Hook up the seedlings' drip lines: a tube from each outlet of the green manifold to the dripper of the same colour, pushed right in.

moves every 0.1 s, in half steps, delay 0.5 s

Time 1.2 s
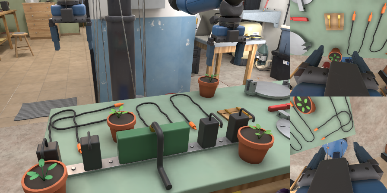C525 R443543431500600500401500487094e424510505 L570560443500600500401500487094e538508516

hold
B502499501
B506498504
B512496507
B518493511
B523491514
B527490516
B530489517
B531489518
B531489519
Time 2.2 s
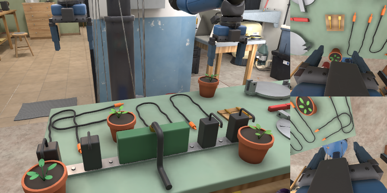C525 R444543426500600499401500485094e424510499 L571560441500600500401500485094e538508512

B530489518
R501498503 B528490517
B524491515
L499498502 B520492513
B516494510
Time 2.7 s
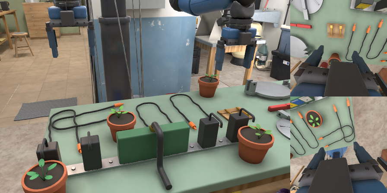C525 R451543405500600500402500478094e425510479 L576560429500600500402500478094e538508500

B510497506
B504499502
hold
hold
hold
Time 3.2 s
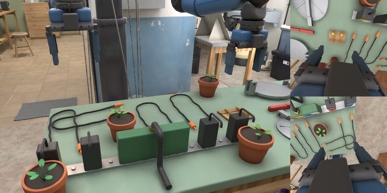C525 R456543392500600500404500473094e427510463 L580560422500600500404500473094e538508491

hold
hold
hold
hold
hold
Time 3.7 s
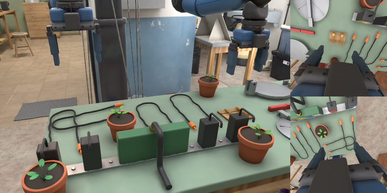C525 R457543393500600500404500473094e428510462 L581560423500600500404500473094e539508490

hold
R499500502
R500506500e500506500 L500498500e500506500
R500516500e500516500 Le501516498
R500522500e500524500 Le501522498
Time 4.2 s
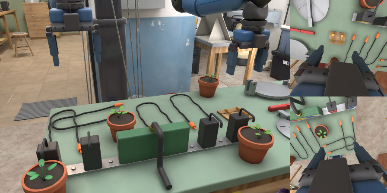C525 R456543392500600500404500473094e427510462 L580560422500600500404500473094e539508490

R500526500e500528500 L500498500e502528496
R500532500e500534500 Le502532494
R500536500e500538500 Le502534494
R500536500e500538500 Le503534493
R500534500e500538500 Le505534493
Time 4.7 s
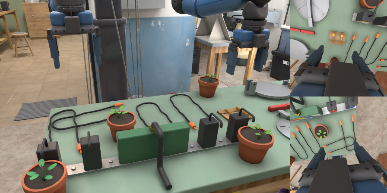C525 R456546392500600500404500473094e427513462 L580560422500600500404500473094e539511490

R500532500e500536500 Le505530493
R500530500e500530500 L500500500e505526493
R500524500e500524500 Le502522494
R499518502e500518500
R499510502e500510500
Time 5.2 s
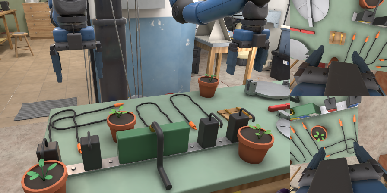C525 R456556392500600500404500473094e427523462 L580560422500600500404500473094e540520488

hold
hold
R515506500494500498500 L487520494500500500460
R535516500489500495500 L471542487498500499460
R555524499498500499500 L455564483496500498460
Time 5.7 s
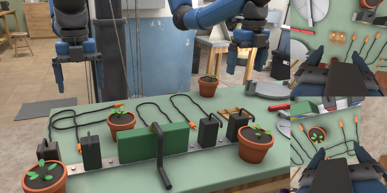C525 R456562392500600500404500473094e427529462 L580560422500600500404500473094e540525487

R568530499507500503500 L445576476
R573532497507500503500 L439584474496502500460
R572534498 L442582473494502499461
R559526499 L452568480
R543518501 L463548484
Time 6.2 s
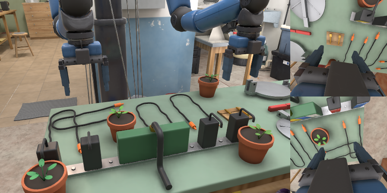C525 R466566392501600498404500473094e429529463 L573571419501600499404500473080e537527489

R525510502 L477530492
R513504499 L488516497498500499500
R506502501 L494506498
L498500499
R500500500
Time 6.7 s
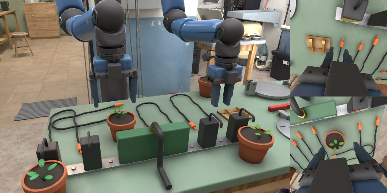C525 R482574392500600500404500473094e438525458 L560589413501600497403500474033e531529490

hold
hold
hold
R499518502
R499538502
R497548501
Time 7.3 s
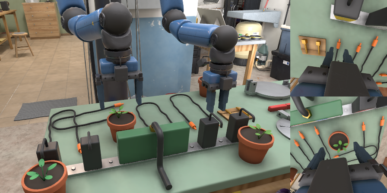C525 R483574392500600500404500473094e439524458 L559591413501600496403500474033e530529490

R498550499
R500546500
R500538500
R500526500
R500516500
R500508500
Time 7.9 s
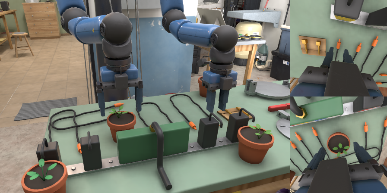C525 R482583392500600500404500473094e438525458 L559590413501600496403500474033e530529490

hold
hold
R500498500500500500497
hold
hold
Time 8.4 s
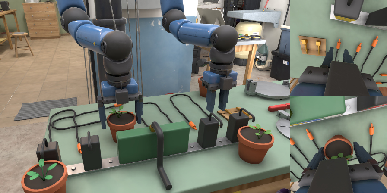C525 R482591392500600500404500473094e438525458 L559591413501600496403500474033e530529490

R499500502
hold
R500500500500500500497
hold
R500500500500500500497
hold
R499500502500500500497
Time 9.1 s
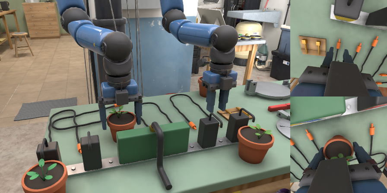C525 R482591392500600500404500473091e438525458 L559591413501600496403500474033e530529490

hold
hold
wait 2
R499492502
R497486501
R493484501
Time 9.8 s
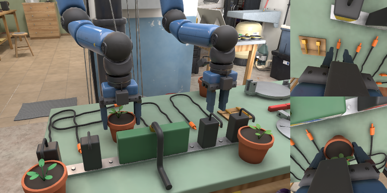C525 R483591392500600500404500473085e438525458 L559591413501600496403500474033e530529490

R484488506
R476490511
R470494513
R473500512
R476506511
R484508506
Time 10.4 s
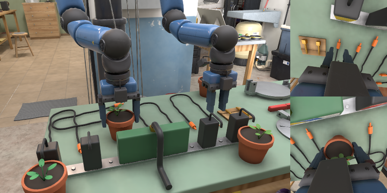C525 R481589392500600500404500473085e437526459 L559591413501600496403500474033e530529490

R492510503
R497506501
R500504500500500500509
hold
hold
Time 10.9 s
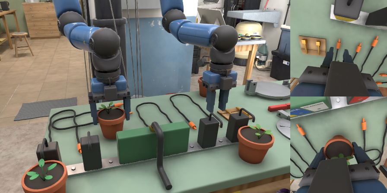C525 R474590395500600500404500473085e433529464 L559590413501600496403500474033e530529490

hold
hold
hold
hold
R499478502
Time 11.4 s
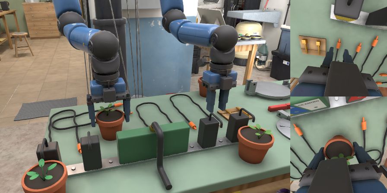C525 R474591395500600500404500473094e433529464 L559590413501600496403500474033e530529490

R499456502
R499442502
R498436499
R485438489
R466448479500498500460
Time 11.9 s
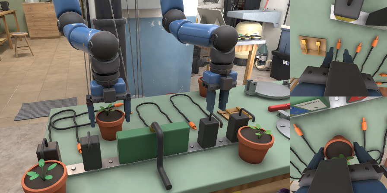C525 R474589395500600500404500473094e433529464 L559591413501600496403500474033e530529490

R443470465498496499460
R424492454497496501460
R416508451497496501500
R418518452496496498460
R427530456496496498469
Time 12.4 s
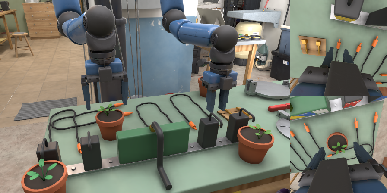C525 R470573393500600500404500472094e432528462 L559591413501600496403500474033e530529490

R434540461497496501500
R441548466497496501500
R449550472496496500500
R459544478
R468534484
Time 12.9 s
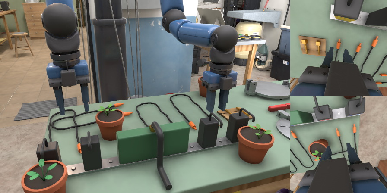C525 R449576380502600497405501469037e425528458 L559590413501600496403500474033e530529490

R479520489498498499500
R490510493
hold
hold
hold
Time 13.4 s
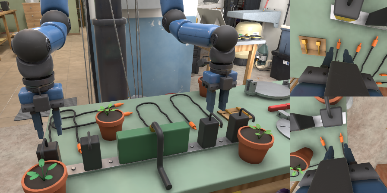C525 R436589373502600496406500466034e421526454 L559591413501600496403500474033e530529490

hold
R502520501500502500487
R503540499
R503546499
R502544501500502500500
R502534501
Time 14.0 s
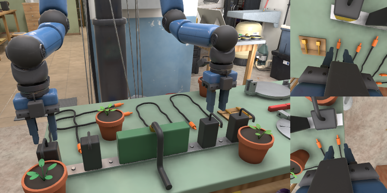C525 R434590372502600495406500465034e421526454 L559591413501600496403500474033e530529490

R500520500
R500508500
hold
hold
R500500500500500500479
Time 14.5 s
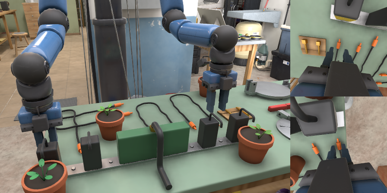C525 R435601372502600495406500467021e421525452 L559591413501600496403500474033e530529490

hold
hold
hold
hold
hold
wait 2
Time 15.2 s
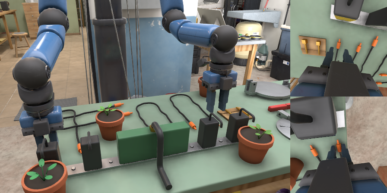C525 R435603372502600495406500467015e421525451 L559591413501600496403500474033e530529490

R502482501
R504464500500502500500
R513454495500506500500
R522452490500510500500
R525466482500508500500
R520484478500504500500
R510496482
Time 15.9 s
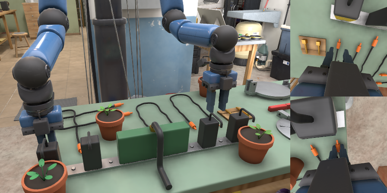C525 R435600372502600495406500467012e421525452 L559591413501600496403500474033e530529490

R505500489
R502502496
hold
hold
hold
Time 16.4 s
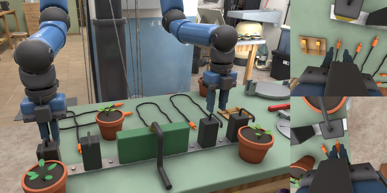C525 R440591368501600495404500473012e424523448 L559591413501600496403500474033e530529490

R502500496
R501500492
R502498490
R502498490
R504498486498502499500
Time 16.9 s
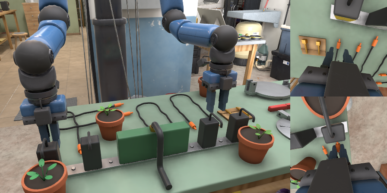C525 R441592367502600495404500473012e424522448 L559590413501600496403500474033e530529490

R505498483
R506496476496500500500
R508496466494500499500
R511494459492500499500
R512492451488500497500
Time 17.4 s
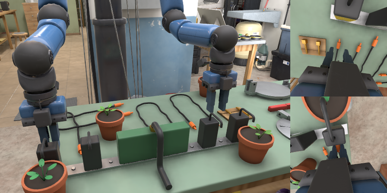C525 R441592364502600495404500473012e424520445 L559591413501600496403500474033e530529490

R511492453
R510492461
R505494474492500499500
R501496487494500498500
R499498497496500498500
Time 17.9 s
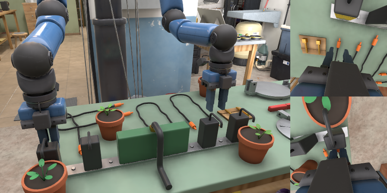C525 R442592362501600495404500473013e425517440 L559590414502600495403500474033e530529491

R498500504500500500500
R500500504
hold
hold
R501500503500500500522 L500518500500500500490
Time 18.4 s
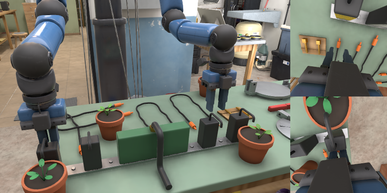C525 R442592362502600495404500473012e425518442 L559590413501600496404500474033e530529490

L502538501
L502546501
L501544503
L499532502
L499518502
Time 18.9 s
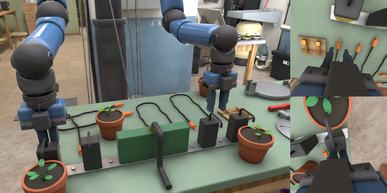C525 R442592362501600495404500473012e425519442 L559591413501600496404500474033e530529490

L500508500
hold
hold
L500500500498500499476
hold
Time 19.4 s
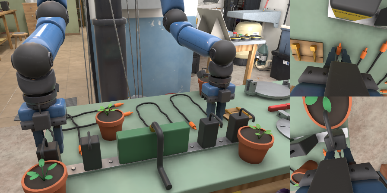C525 R442592362501600495404500473034e425519442 L559602413501600496403500474023e531528489

hold
hold
hold
hold
hold
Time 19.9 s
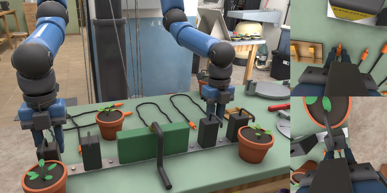C525 R442592362501600495404500473034e425519442 L559603413502600495403500474018e531528489

hold
R502476510 L502480496
R508454523498498499500 L503462488
R532460546494496498500 L510450472
R556478563492494499500 L514450456497498501500
R554506558494492499500 L515468454
R541528541494494498500 L515488461
R524530521 L509498473
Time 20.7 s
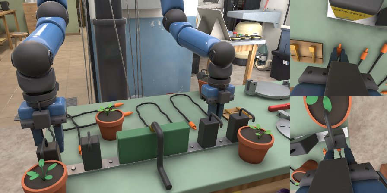C525 R442588363502600494404500473034e425521446 L559600412502600495403500474012e531528489

R511520509498498499500 L504502485
hold
hold
R499498502
hold
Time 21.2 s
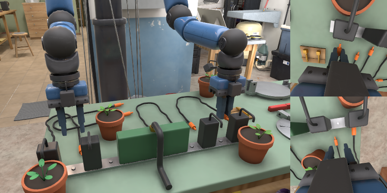C525 R454588377504599488405500468034e426528459 L563591402501600494404500473012e535523479

L500500500
L500500496
L501500492
L502498490
L503498488
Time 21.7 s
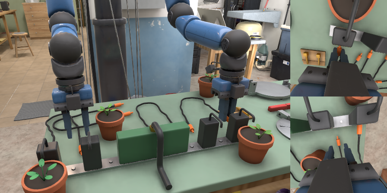C525 R455589377504599488405500468034e426528460 L563592401501600494404500473012e535522478

L504498486
L504498485498500499500
L506498476496500498500
L510496467494500498500
L510494461493500497500
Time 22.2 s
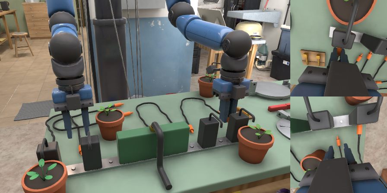C525 R455590377504599488405500468034e426528460 L564592399501600494404500473012e536521476

L513492454488500497500
L512492457
L512492462
L508494475493500497500
L505498489494500498500
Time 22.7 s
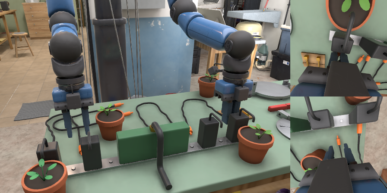C525 R455589378504599487405500467034e426528460 L565592396502600494404500473012e537517472

L501498498496500498500
L498500504500500500500
L497500503
hold
hold
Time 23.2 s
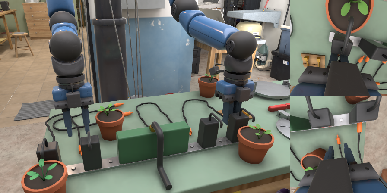C525 R455589377504599488405500468034e426528460 L565592396501600495404500473012e537518472

R500520500500500500490 L497500503500500500522
R500540500
R499546502
R499546502
R500534500 L500498500
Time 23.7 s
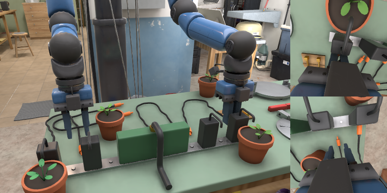C525 R455590377504599488405500468034e426528460 L565592396502600494404500473012e537518473

R500520500
hold
hold
R500498500501500498476
hold
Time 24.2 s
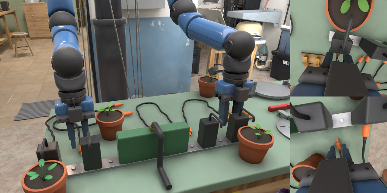C525 R455601377504599488405500468024e427527458 L564592396502600495404500473034e536519473

hold
hold
hold
hold
hold
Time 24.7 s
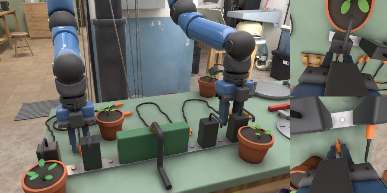C525 R455602377504599488405500468024e427527458 L564592396502600495404500473034e536519473

hold
R499482502500498500500 L497476507
R499462506498494499500 L490448513
R494450524498482499500 L477426518500498500500
R490450544497468501500 L459414526500496500500
R486464564497452501500 L430432537502494501500
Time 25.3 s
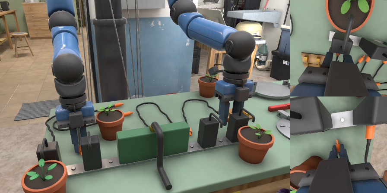C525 R455602377504599488405500468012e427527458 L564592396502600495404500473034e536519473

R484482582500440500500 L407460545502492501500
R490490589502434501500 L397486547502492501500
R501492590502432501500 L400502546502492501500
R526494583502436501500 L418506539502494501500
R549498573502442501500 L437506530502496501500
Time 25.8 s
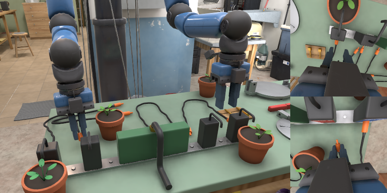C525 R454591384507599487413500450012e423532469 L557575401502600494404500471034e531525481

R565500562500454500500 L462504518
R575498549500470500500 L481502509
R582498531501498498500 L492502503
R589498512501524498500
R587500494501546498500 L500500500
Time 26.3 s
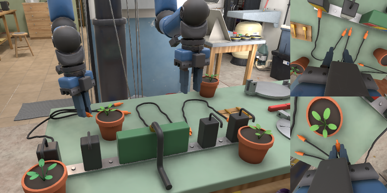C525 R457589409513599495463500407012e418535485 L531572413503600495407501464034e521531493

R582500476501562498500
R567500455501568498500
R554500436500566500500
R539500423500562500500
R527502416500560500500
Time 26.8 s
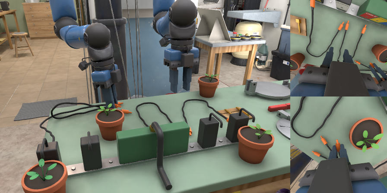C525 R480589416512599494457499410012e423535482 L528573414502600496407500464034e520531495

R521504415498554499500
R517504425498544499500
R510504441498528499500
R504506456498514499500
R500506474
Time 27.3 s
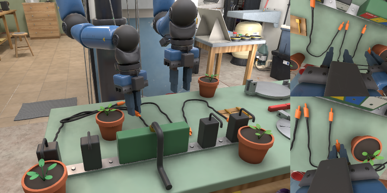C525 R493589400507599489416500446012e438528466 L528573414502600496407500464034e520531495

R500502489
R500500496
hold
hold
hold
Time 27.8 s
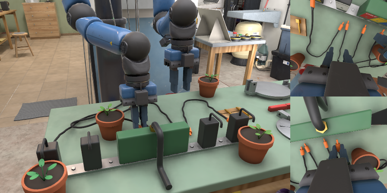C525 R496591383503599486404500473012e446520453 L528573414502600496407500464034e521531495

R501500498
R503498493
R502498490
R503500488
R504500486
R505498483
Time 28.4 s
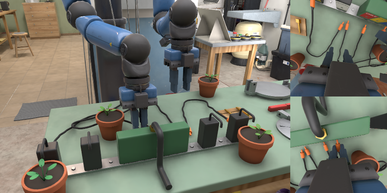C525 R496591382504599486404500473012e446519453 L528573414502600496407500464034e521531495

R508496477496502498500
R510496465
R511494459493500497500
R514492452489500495500
R515492450
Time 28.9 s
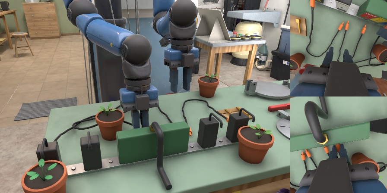C525 R497591379503599487404500473012e448516449 L528573414502600496407500464034e520531495

R512492457
R507494475491500496500
R503496488494500498500
R502498496496500498500
R499500502498500499500
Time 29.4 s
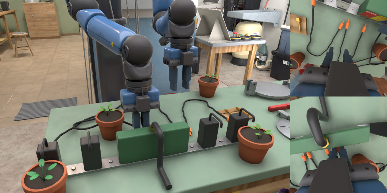C525 R498591377503599487404500473013e451512445 L528572416502600495407500464034e520531495

R498500504
hold
hold
R499500502500500500522
hold
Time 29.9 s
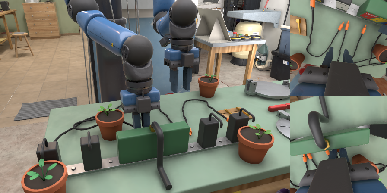C525 R498591377504599487404500473012e449515447 L528573414502600496407500464034e521531494

hold
hold
hold
hold
R501496503
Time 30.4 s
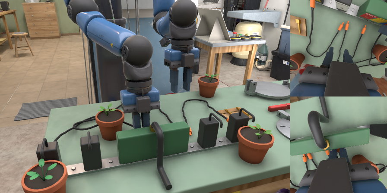C525 R498591377504599487404500473012e449515447 L528573414502600496407500464034e521531495

R499478508500494500500
R496462520500484500500
R493462543502460501500
R490470563504436502500
R488482573504424502500
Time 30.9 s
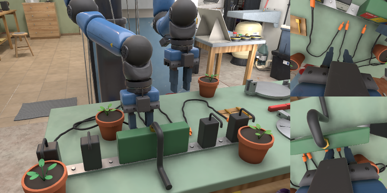C525 R498591378504599487404500473034e449515448 L528573414502600496407500464034e520531495

R488494573503420503500
R489500571503420503500
R489500571501420503500
R489500571501420503500
R487500571500420504500
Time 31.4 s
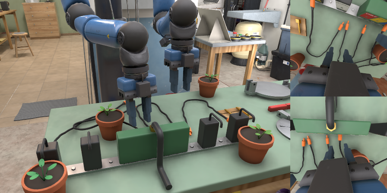C525 R496583390508599491425500434034e442524459 L528573414502600496407500464034e521531495

R486500572500420504500
R487502571501420503500
R488504569501418503500
R488508564500420504500
R488514558498422504500
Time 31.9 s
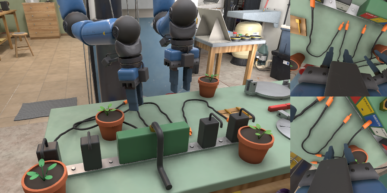C525 R493583408509600498484500401034e435530471 L528573414502600496407500464034e521531495

R490522550499426502500
R492524538499440502500
R496522524497456501500
R498516514500472500500
R498510506500486500500
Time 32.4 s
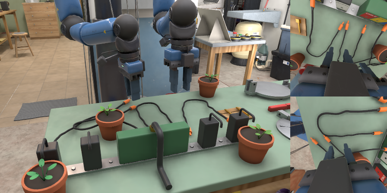C525 R489584428505600504564500423034e428534481 L528573414502600496407500464034e521531495

R499504502
hold
hold
R493512491497500501488
R488528482497502503500
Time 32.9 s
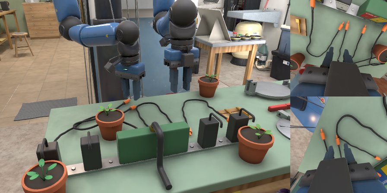C525 R488589435502600504587500451034e426535485 L528573414502600496407500464034e521531495

R485538478497502503500
R487542479495502502500
R493538491
R501528503497500501500
R507516514
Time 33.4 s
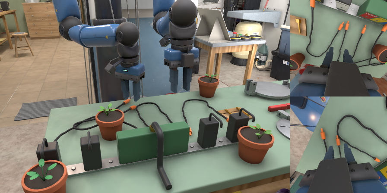C525 R487592434502600503588500452034e426535484 L528573414502600496407500464034e521531495

R511504520
R510500517
R508500512
hold
R499500502
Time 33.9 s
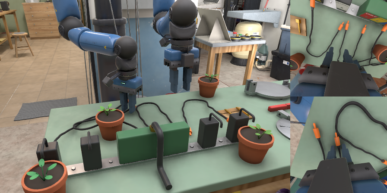C525 R485602431500600500587500451022e426535484 L528573414502600496407500464034e521531495

R499500502500500500478
hold
R500498500
hold
hold
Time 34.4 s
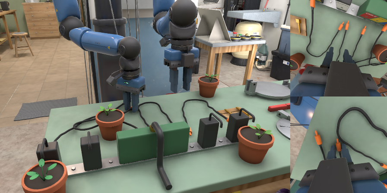C525 R487602434500600500587500451022e426535485 L528573414502600496407500464034e521531495

hold
hold
hold
R500480500511504494500 L517500505500516500500
R498458499521510487500 L533500510500534500500
R490442493524520484500 L539500510500542500500
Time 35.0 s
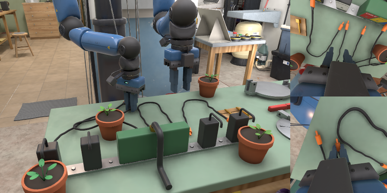C525 R487602435500600500587500451012e425535485 L528573414502600496407500464034e521531495

R479436489522530485500 L539498510500540500500
R458438476513544490500 L527498507500528500500
R440442463505554498500 L514498504500516500500
R431446458502558501500 L506498502
R429450457500560500500
R429460452499564502500
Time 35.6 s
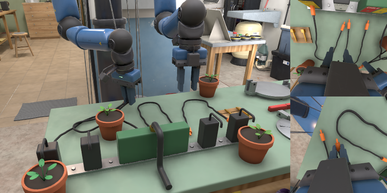C525 R485590433512598515579499439012e424535484 L536573416500600495400500492034e523532496

R430472450499568502500
R432486449499568502500
R433496448499568502500
R434500446500568500500
R438502445500568500500
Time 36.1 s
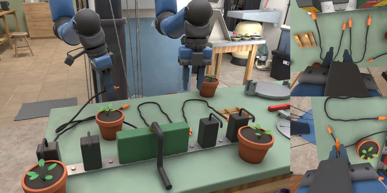C525 R466576421521597508533500406012e418535486 L538573417500600495400500499034e523532496

R451508442499568502500
R468516438499568502500
R500524433499566502500
R529532427500562500500
R546536428498558499500
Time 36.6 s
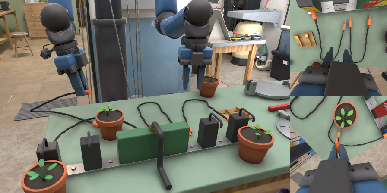C525 R447574405521598492462501408012e416535486 L538573417500600495400500499034e523532496

R553538431498556499500
R557538437500550500500
R558536446500542500500
R548530460498530499500
R533522473498518499500
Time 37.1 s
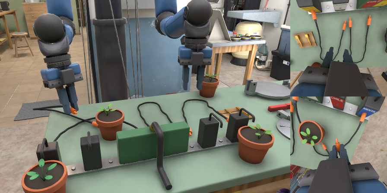C525 R449582388513598483419500441012e420533474 L538573417500600495400500499034e523532496

R518514484
R508506491
R503502497500500500500
hold
hold
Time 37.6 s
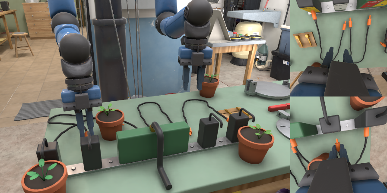C525 R462591374506598479404500473012e428528460 L538573417500600495400500499034e523532496

R501500498
R502500494
R504498491
R503498488
R504500486
R504498486498500499500
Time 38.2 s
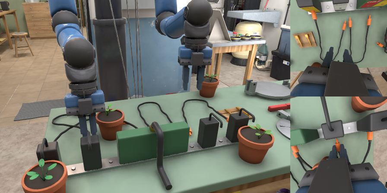C525 R463592373506598479404500473012e429527459 L538573417500600495400500499034e523532496

R504498485496500498500
R506498481
hold
hold
R504498486
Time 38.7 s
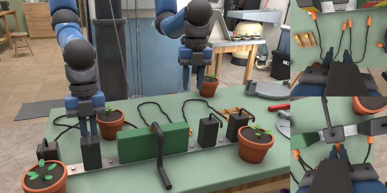C525 R464592371506598480404500473012e430526456 L538573417500600495400500499034e523532496

hold
R504496485
R508496475494500499500
R510494465492500499500
R512492457491500496500
R513492455489500495500
R513492453
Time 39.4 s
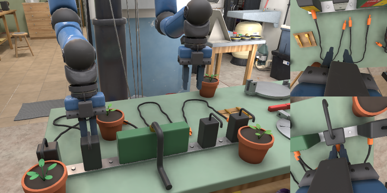C525 R464592370506598480404500473012e431525454 L538572417500600495400500499034e523532496

R512492457
R508494471491500496500
R504496484494500498500
R502498494498500499500
R500500500
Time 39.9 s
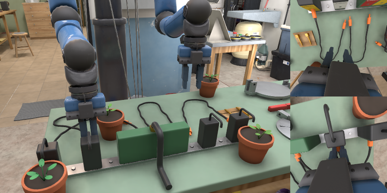C525 R465592368506598480404500473013e432523452 L538572418500600495400500499034e523532496

R500500500498500499500
hold
hold
R504498491498500499500
R506496481494500499500
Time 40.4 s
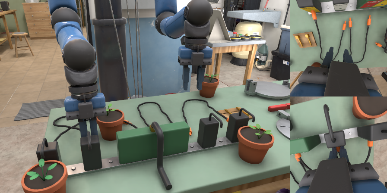C525 R465592368506598480404500473012e431525454 L538573417500600495400500499034e523532496

R507494473492500499500
R511492463491500496500
R513492455489500495500
R514490447486500496500
R515490445
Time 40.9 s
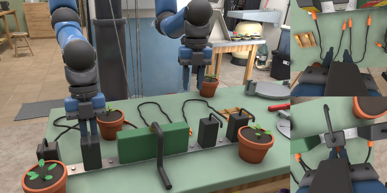C525 R465592368505598479404500473012e431524453 L538572418500600495400500499034e523532496

R512490451
R509494469491500496500
R504496486494500498500
R502498494496500498500
R500500500498500499500
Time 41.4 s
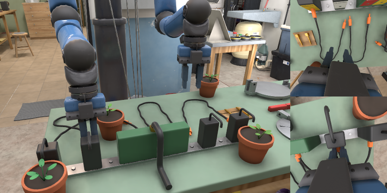C525 R465592368506598480404500473013e432523451 L538572419500600495400500499034e523532497

R500500500
hold
hold
hold
hold
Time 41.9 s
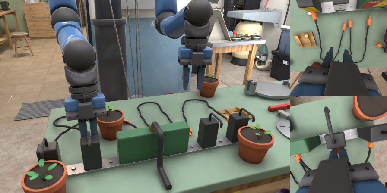C525 R465592368506598480404500473012e431524453 L538573417500600495400500499034e523532496

hold
hold
R498500504
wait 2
L477502503498484504500
L450506505499466506500
L424508505499448508500
L404510505497434512500
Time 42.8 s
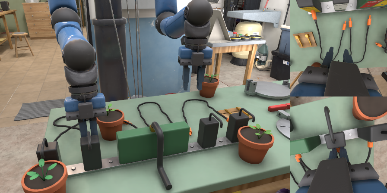C525 R465592368506598479404500473012e431525454 L538573417500600495400500499034e523532496

L394510505494426513500
L391510506492422514500
L389510505490422513500
L392514504489424511500
L397522497490432509500
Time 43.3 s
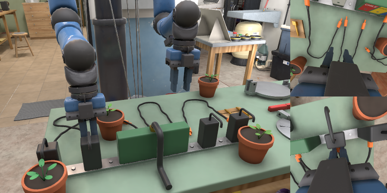C525 R465592368506597479404500473012e431525454 L520575418495600492411492456034e520533500

L408534491491444507500
L429538487494466504500
L454536487497484501500
L476524490
L489514495
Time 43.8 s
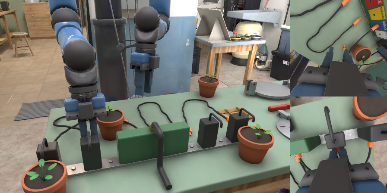C525 R465592368506597479404500473012e431525454 L490580418496598479460480411034e514534506

L496506498499500502500
L498500499
hold
hold
hold
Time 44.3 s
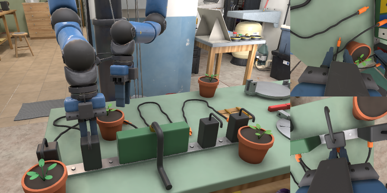C525 R465592368506597479404500473012e431525454 L481588415498597477471478407034e511533503

R498500504502500501522 L501514498500500500487
L500530496500502500500
L499536493
L499536491500502500500
L499536493
L501534494500502500500
R500498500 L501526494
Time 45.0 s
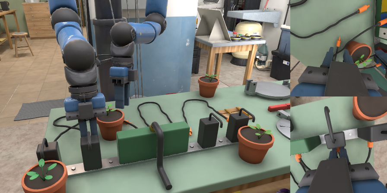C525 R465592368506598479404500473012e431525454 L481590414497597477471477407034e510533503

L500518496
hold
hold
L500500500500500500479
hold
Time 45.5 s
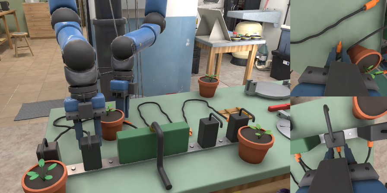C525 R465592368506598479404500473034e431525454 L481600412497597478470478407021e510532500

hold
hold
hold
hold
hold
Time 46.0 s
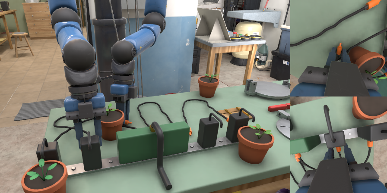C525 R465592368506598479404500473034e431525454 L481601412497597477470478407021e510532499

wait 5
R500478504 L511484500500502500500
R500454511 L525470498501506498500
R505432519504498502500 L544464488503524497500
R512422527507496503500 L561466478509544495500
R531434539514496504500 L574468471510554491500
R545458552515496504500 L578472466511560489500
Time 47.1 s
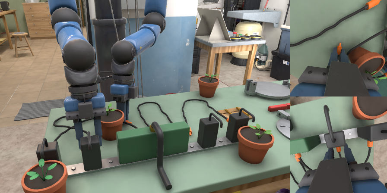C525 R465590368506598479404500473034e431525454 L482600412497597477469478408012e510532500

R544480549513496506500 L576478459510564487500
R534496538509496504500 L574484453508564486500
R522502525 L568494448504560485500
R512504514503500499500 L558500446504554486500
R504502506503500499500 L542504453502540490500
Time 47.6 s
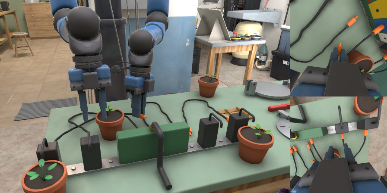C525 R471573378504599487405500470034e433525456 L499591405495599486434486426012e514530493

L526504463501522494500
L514504478499510497500
L507502488
hold
hold
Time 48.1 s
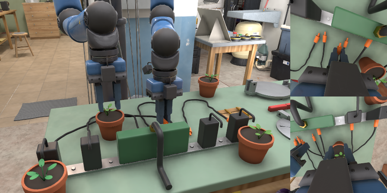C525 R476573384503600492405500469034e435525457 L516590392501600493405499469012e517522475

L500500500
hold
hold
L501500498506500501500
L502498494510500502500
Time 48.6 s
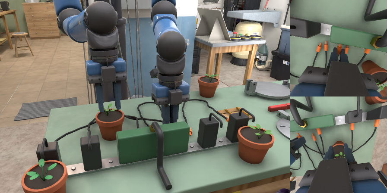C525 R476573384503600492405500468034e435525457 L518591388502600492404500473012e518520472

L502498490
L503500488
L503498488
L505498489
L504496485
L506496481496502498500
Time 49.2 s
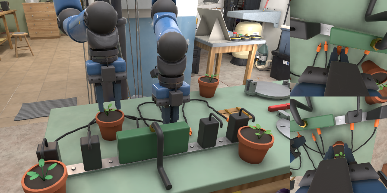C525 R476573384503600492405500468034e435525457 L518591387501600497404500473012e518517467

L506496481
hold
hold
hold
L506496476494500499500
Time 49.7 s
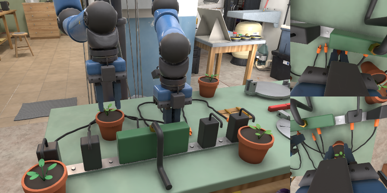C525 R476573384503600492405500468034e435525457 L519591386501600498404500474012e518514464

L508494466492500499500
L513492455488500497500
L513492449486500496500
L514490447
L513492454
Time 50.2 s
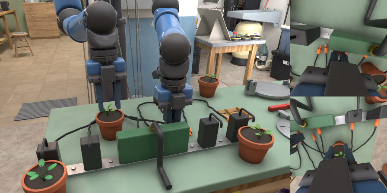C525 R476573384503600492405500468034e435525457 L519591385501600498404500474012e518513463

L509494469488500497500
L504496486494500499500
L501498494496500500500
L500498500497500501500
L499498502
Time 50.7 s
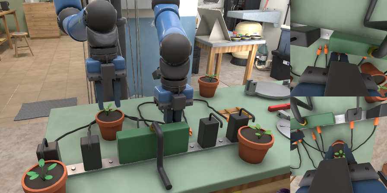C525 R476572385503600492405500468034e435525457 L519591383501600498404501474012e519510460

L499498502498500499500
hold
hold
L501498492496500498500
L503496482494500498500
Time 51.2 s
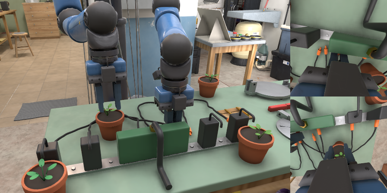C525 R476573383503600493405500468034e435525457 L519591383500600498404500474012e519513462

L507494473492500499500
L509492463490500498500
L513490455488500497500
L514490447485500496500
L515488445
L513490454
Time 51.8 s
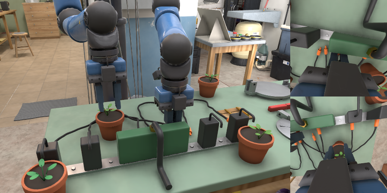C525 R476573385503600492405500468034e435525457 L519591383501600498404500474012e519511461

L509492469489500500500
L504496486494500499500
L501496492
L500498496496500498500
L500498496
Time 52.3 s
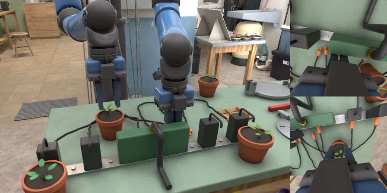C525 R476572385503600492405500468034e435525457 L520591383501600498404501473012e519509459

hold
hold
hold
L502498496497500501510
hold
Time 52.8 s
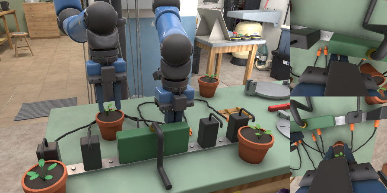C525 R476573384503600492405500468034e435525457 L520591383501600498404500473012e519512461

hold
hold
L498500504
L495504517
L490508533
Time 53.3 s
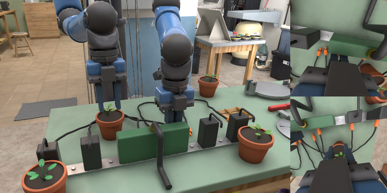C525 R476573384503600492405500468034e435525457 L520591382501600497404500473018e519512461

L490508533498500499500
L493504525
L496502514
hold
hold
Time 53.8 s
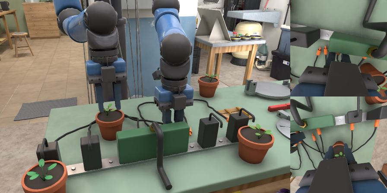C525 R476573384503600493405500468034e435525457 L519592386501600496404500473022e518516466

L501500498500500500478
hold
hold
hold
hold
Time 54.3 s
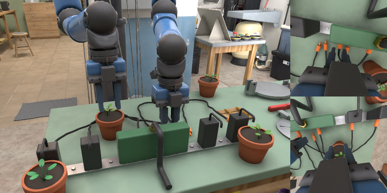C525 R476573384503600492405500468034e435525457 L518592389501600496404500473022e518519470

hold
hold
hold
L502498490498500499500
L505496478494500498500
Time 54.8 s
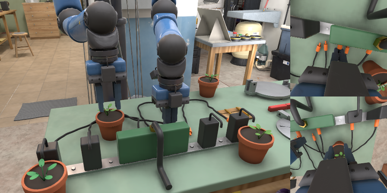C525 R476573384503600492405500468034e435525457 L518592389501600496404500473006e518519470

L509496469493500497500
L511494459490500498500
L514494447488500497500
L517492440485500496500
L518492438
L501508492504500502500 B500500500
hold
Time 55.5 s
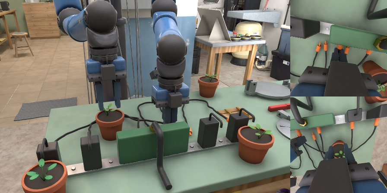C525 R476572385503600492405500468034e435525457 L518593389501600496404500473006e518517468

L502510494500500500500
hold
hold
L502506494
hold
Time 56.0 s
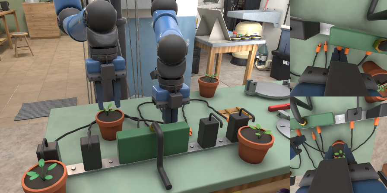C525 R476573384503600492405500468034e435525457 L518593388501600499404501473007e518516467

L501504498
L500502500
L500500500500500500527
hold
hold
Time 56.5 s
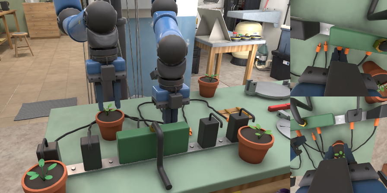C525 R476573384503600492405500468034e435525457 L518593388501600497404501473007e518517468

hold
L500500500
hold
hold
L500484504
L500462511
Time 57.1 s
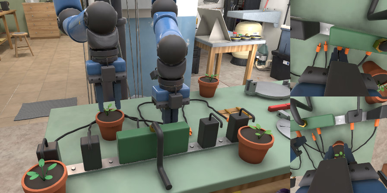C525 R476573384503600492405500468034e435525458 L518593388501600497404501473024e518517468

R514500504 L507438520500504500500
R538502508498500499500 L519418532500510500500
R565504510496500498500 L537422551500516500500
R590508514496500498500 L558444568500520500500
R600518516494502499500 L571472578500520500500
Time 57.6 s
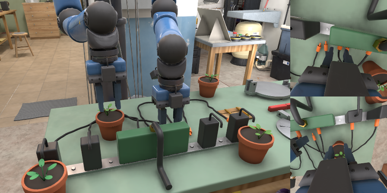C525 R476573384503600493405500468034e435525458 L518590389501600497404501473034e518519470

R598532516494502499500 L574494582500518500500
R579540514494500498500 L564504573500516500500
R553542509 L547506557500512500500
R528534506 L531504539500508500500
R513520501499500497500 L517502520500506500500
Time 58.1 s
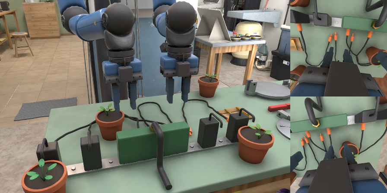C525 R495576387503599489405500469034e444522456 L530572404501600496401500487034e522527485

R504510500 L507502509
hold
L502500501
hold
R499500502500500500486
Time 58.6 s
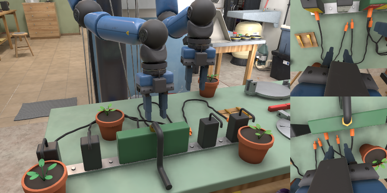C525 R508585390504599487405500469034e452518455 L542573418500600495400500498034e524532497

R497510501
R498526499502500501500
R496540498504500502500
R496552498506500502500
R496552500
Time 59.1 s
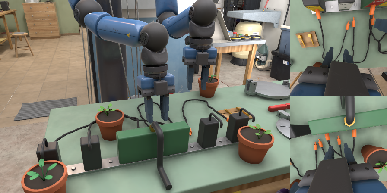C525 R509586389505599486405500469034e452518455 L542573418500600495400500498034e524532497

R497542501502500501500
R499530502
R500518500
R500510500
hold
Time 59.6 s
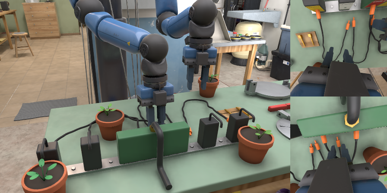C525 R508596389503599490405500469020e454514451 L542573418500600495400500498034e524532497

hold
R499500502500500500480
hold
hold
hold
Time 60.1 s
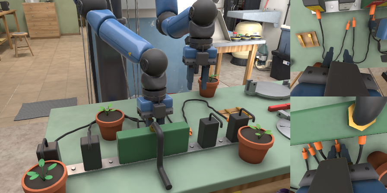C525 R508602389503599490405500469020e457511449 L542573418500600495400500498034e524532497

hold
hold
hold
hold
R501482498
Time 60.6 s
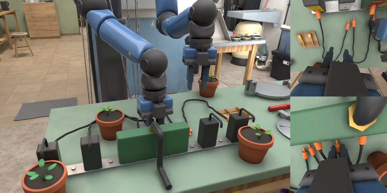C525 R508602390503599490405500469013e457511449 L542573418500600495400500498034e524532497

R503462497498500499500
R504442495
R500434496498502499500
R481440488498504499500
R460458483
R440478478500504500500
R426496475500506500500
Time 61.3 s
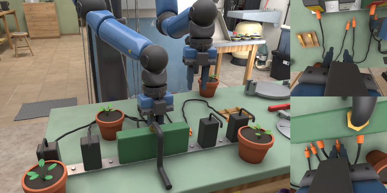C525 R508597389503599489405500469012e454514452 L542573418500600495400500498034e524532497

R421506477
R429510478
R455520483
R480530487
R495524491
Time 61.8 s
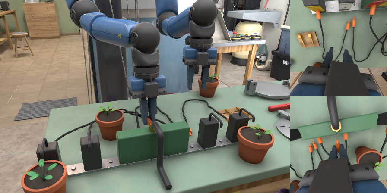C525 R496585384504599488404500473012e445520454 L542573418500600495400500498034e524532497

R500512496
R500506500
hold
hold
hold
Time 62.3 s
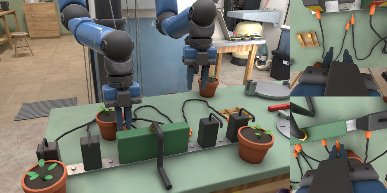C525 R485590380503599488404500473012e441521453 L542573418500600495400500498034e524532497

R502500496
R501500492
R502498490
R503498488
R504498486
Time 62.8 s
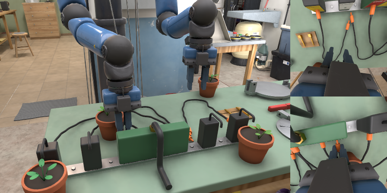C525 R485592379503599488404500473012e441521453 L542573418500600495400500498034e524532497

R504498485498500499500
R506498476496500498500
R510496467494500499500
R510494461492500499500
R513492454489500495500
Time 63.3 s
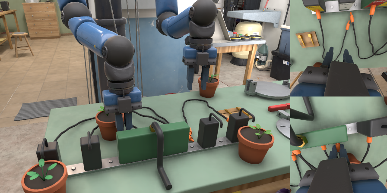C525 R486592377503599488404500473012e442519450 L542573418500600495400500498034e524532497

R513492455
R510492461
R507494475492500499500
R503496488496500498500
R501498498498500499500
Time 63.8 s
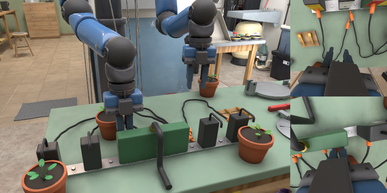C525 R487592374503599488404500473012e444516446 L542572419500600494400500498034e524532497

R498500504498500499500
R498500504
R498500504500500500500
hold
hold
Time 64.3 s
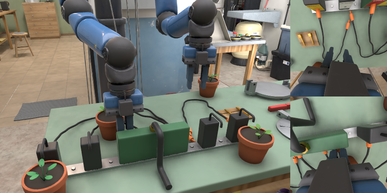C525 R487592374503599489404500473012e444517447 L542573418500600495400500498034e524532497

R498500504500500500522 L494516482498500499500
R498496504 L487534464
R498482506 L479548447496500500500
R498462506 L474556439492500499500
R495446507502500501500 L475550446492500499500
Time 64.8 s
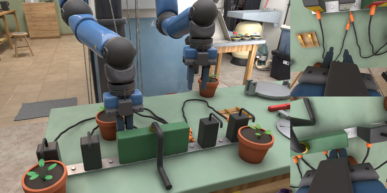C525 R487592374503599488404500473012e443517448 L542573418500600495400500498034e524532497

R490438513 L481540457
R477436523502500501500 L488526473496500500500
R464440534504500502500 L493512486
R450452542506500502500 L498504495
R436466547506500502500
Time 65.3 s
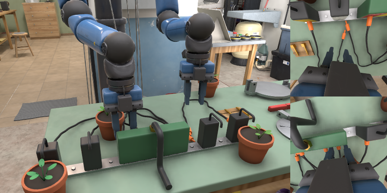C525 R486584375503599489404500473034e442519450 L537586404501600491400501498034e524529489

R427478549
R423486548504500502500
R424490546506500502500
R430492542
R445494533
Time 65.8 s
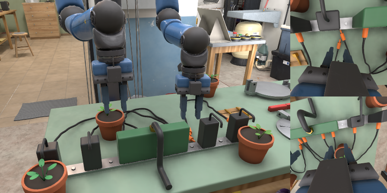C525 R477571383502600491404500473034e435526458 L535590400501599489400500498034e523527486

R461496525502500501500
R476498516
R487500510
R495500502502500501500
hold
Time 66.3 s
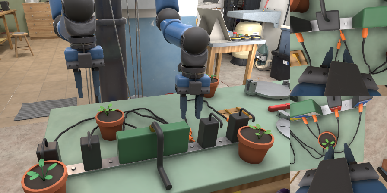C525 R457567395502600494404500473034e425532470 L535590400501599489400500498034e523527486

hold
hold
L500518500497500501488
L498538499496502500500
L498548499496502500500
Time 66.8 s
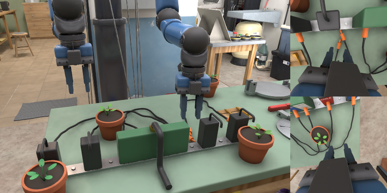C525 R452567398501600495404500473034e423532472 L535590400501599489400500498034e523527486

L500546500496502500500
L500534500
L500518500
L500506500
hold
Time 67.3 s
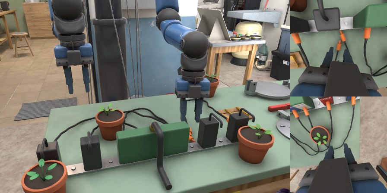C525 R452567398501600495404500473034e423532472 L535595400500599487400500499034e523528486

hold
L500500500500500500478
hold
hold
hold
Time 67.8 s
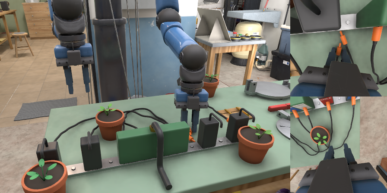C525 R453567398501600495404500473034e423532472 L535602400500599485400500500022e524528486

hold
hold
hold
hold
L500480500
L500458500
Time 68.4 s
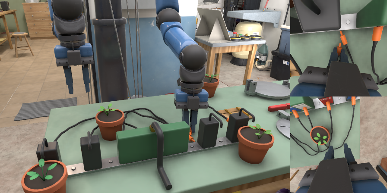C525 R453567398501600495404500473034e423532472 L535602400500599485400500500012e524527486

R499498502 L497444501
L490438498500498500500
L462448486500490500500
L433466474500482500500
L416482466500478500500
L413494465500476500500
L417502465500478500500
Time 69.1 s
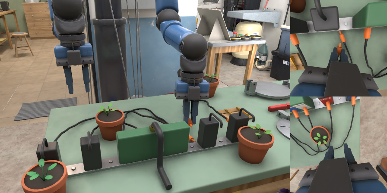C525 R453566398501600495404500473034e423532472 L534591400500599485400500499012e523528488

L427508467499482502500
L456518470499488502500
L484524476500494500500
L497520486
L501512494
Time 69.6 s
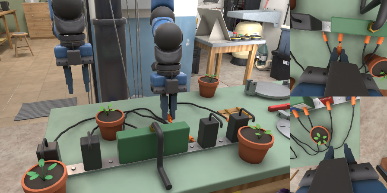C525 R452566398501600495404500473034e423532472 L513587391504599485402501479012e515524479

hold
hold
L500498500
hold
hold
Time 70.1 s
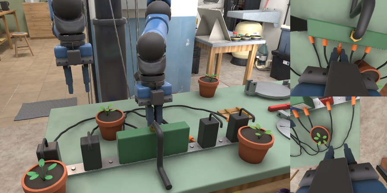C525 R453566398501600495404500473034e423532472 L507592385504599486404501473012e513520472

L502500496
L503500493
L504498491
L503498488
L504498485497500501500
R500500500 L505498483
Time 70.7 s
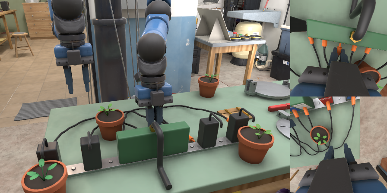C525 R452566398501600495404500473034e423532472 L507592385504599486404500473012e513519472

L506498476496498498500
L510496465494498498500
L511494459492500499500
L514492452488500497500
L513492454
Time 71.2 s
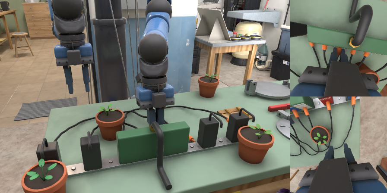C525 R452566398501600495404500473034e423532472 L508592382504599485404500474012e513517468

L510492461
L507494475492500499500
L503498488494500499500
L502498496497500501500
L499500502
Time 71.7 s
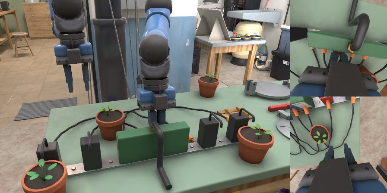C525 R452566400502600495404500473034e423532472 L509591380505599486404501473012e513513464

L499500502
L499500502500500500500
hold
hold
L498500504500500500522
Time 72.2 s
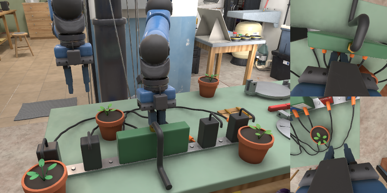C525 R453566398501600495404500473034e423532471 L509591380504599486404500473012e513516466

hold
hold
hold
hold
hold
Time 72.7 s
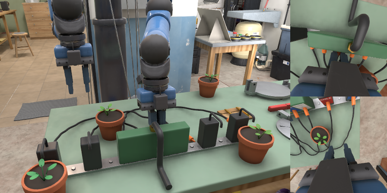C525 R453567398501600495404500473034e423532472 L509592380504599485404500473012e513516467

L502496501
L505480504500498500500
L513462510500496500500
L540460519498486499500
L567468531496476498500
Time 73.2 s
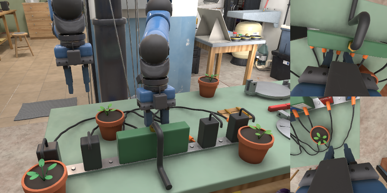C525 R452566399501600495404500473034e423532472 L508592381504599485404500473034e513516467

L583490535494472498500
L585510530494470498500
L567524522496474498500
L542528514499480497500
L520522509499488497500
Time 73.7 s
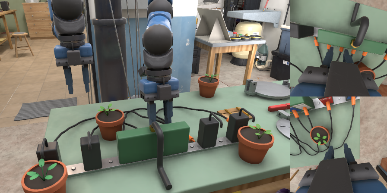C525 R452567398501600495404500473034e423532472 L515584384506599485406500466034e516521474

L509512504498494499500
L504506502
hold
hold
L500518500500500500490
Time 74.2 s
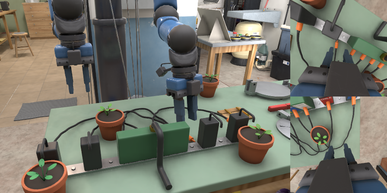C525 R453566398501600495404500473034e423532472 L532589390511598483417500445034e521525480

L498538499502500501500
L497548501
L499546502
L499534502
L500518500500500500500
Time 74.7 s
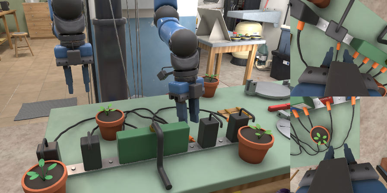C525 R453566398501600495404500473034e423532472 L533590390511598483417500444034e521525480

L500508500
hold
hold
L500500500500500500476
hold
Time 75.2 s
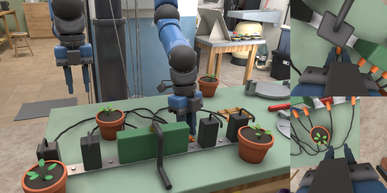C525 R452566398501600495404500473034e423532472 L532601390511598484417500444024e521523477

hold
hold
hold
hold
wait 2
L498482510500508500500
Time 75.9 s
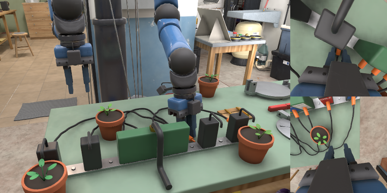C525 R452566398501600495404500473034e423532472 L532602390511598484417500444013e521523477

L500466520498516499500
L514458523498528499500
L527458523498536499500
L535468515498532499500
L533480503500526500500
L523492492501516498500
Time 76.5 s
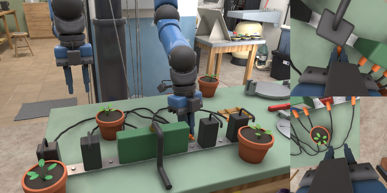C525 R452567398501600495404500473034e423532472 L532598392510598483414500449012e521525481

L510500491
L502500494
hold
hold
hold
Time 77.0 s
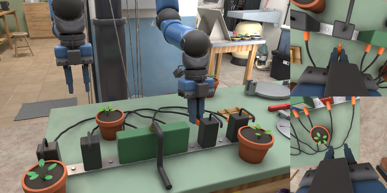C525 R453566398501600495404500473034e423532472 L540591395506598480404500473012e524527486

L501500498
L502500494
L502500490
L503500488
L503498488
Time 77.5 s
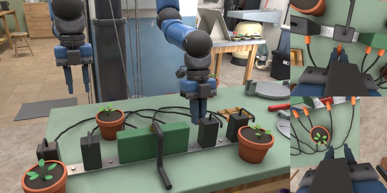C525 R452566398501600495404500473034e423532472 L540591394506598480404500473012e524527485

L506498487497500501500
L504498486
L504498485496500498500
hold
L505496489
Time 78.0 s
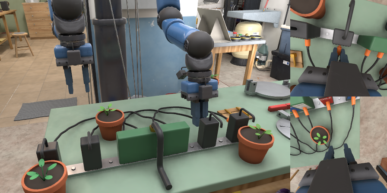C525 R452566398501600495404500473034e423532472 L541591392506598480404500473012e525526482

hold
hold
L507496479
L509494469494500498500
L512494462490500498500
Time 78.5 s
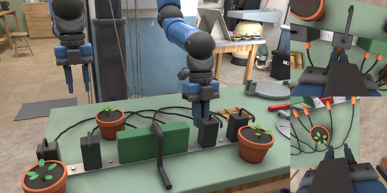C525 R452566399501600495404500473034e423532472 L541591391506598479404500473012e525525481

L513492454488500497500
L514492458
L512492462
L508494475490500498500
L505496489494500498500
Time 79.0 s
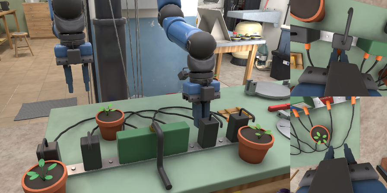C525 R452566399501600495404500473034e423532472 L542591389506598479404500473012e526524479

L501498498498500499500
L498500504
L498500504
L498500504500500500500
hold
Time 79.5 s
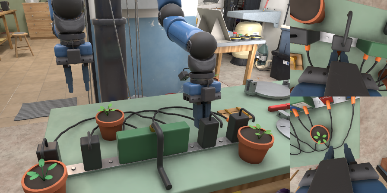C525 R452566399501600495404500473034e423532472 L542591389506598480404500473012e525524479

hold
L498500504500500500522
hold
hold
hold
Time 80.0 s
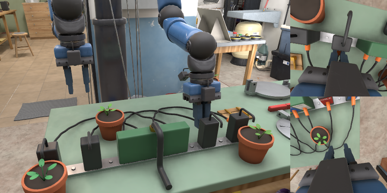C525 R453567398501600495404500473034e423532472 L542591389506598479404500473012e525524480

hold
hold
L502496501
L500478504
L497454507
L495428517
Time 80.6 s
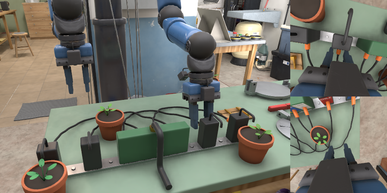C525 R452566398501600495404500473034e423532472 L542591390506598479404500473034e525524480

L491412531
L486412548
L483424565
L479454580
L475484589
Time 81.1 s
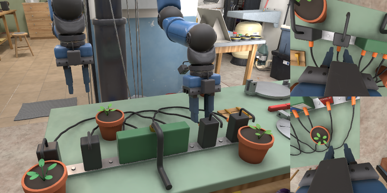C525 R453567398501600495404500473034e423532472 L541582392506598479404500473034e525526483

L477500579
L484504558
L491504535
L497504518
L497502507
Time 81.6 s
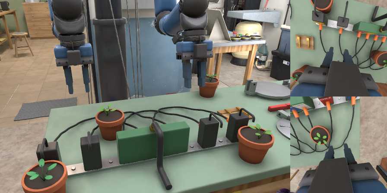C525 R452567398501600495404500473034e423532472 L536566410506598479404500473034e522532498

hold
hold
hold
hold
hold
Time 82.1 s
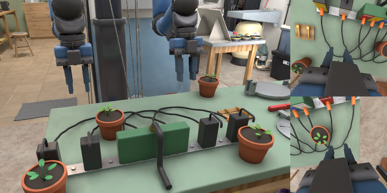C525 R452566398501600495404500473034e423532472 L534566419506598479404500473034e520534507

hold
hold
hold
hold
hold
hold
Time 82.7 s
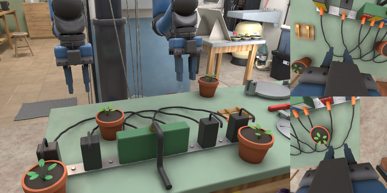C525 R452566398501600495404500473034e423532472 L534566420506598480404500473034e520534507

hold
hold
hold
hold
hold
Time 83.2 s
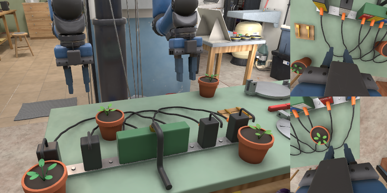C525 R452566398501600495404500473034e423532472 L534566419506598480404500473034e520534507

done
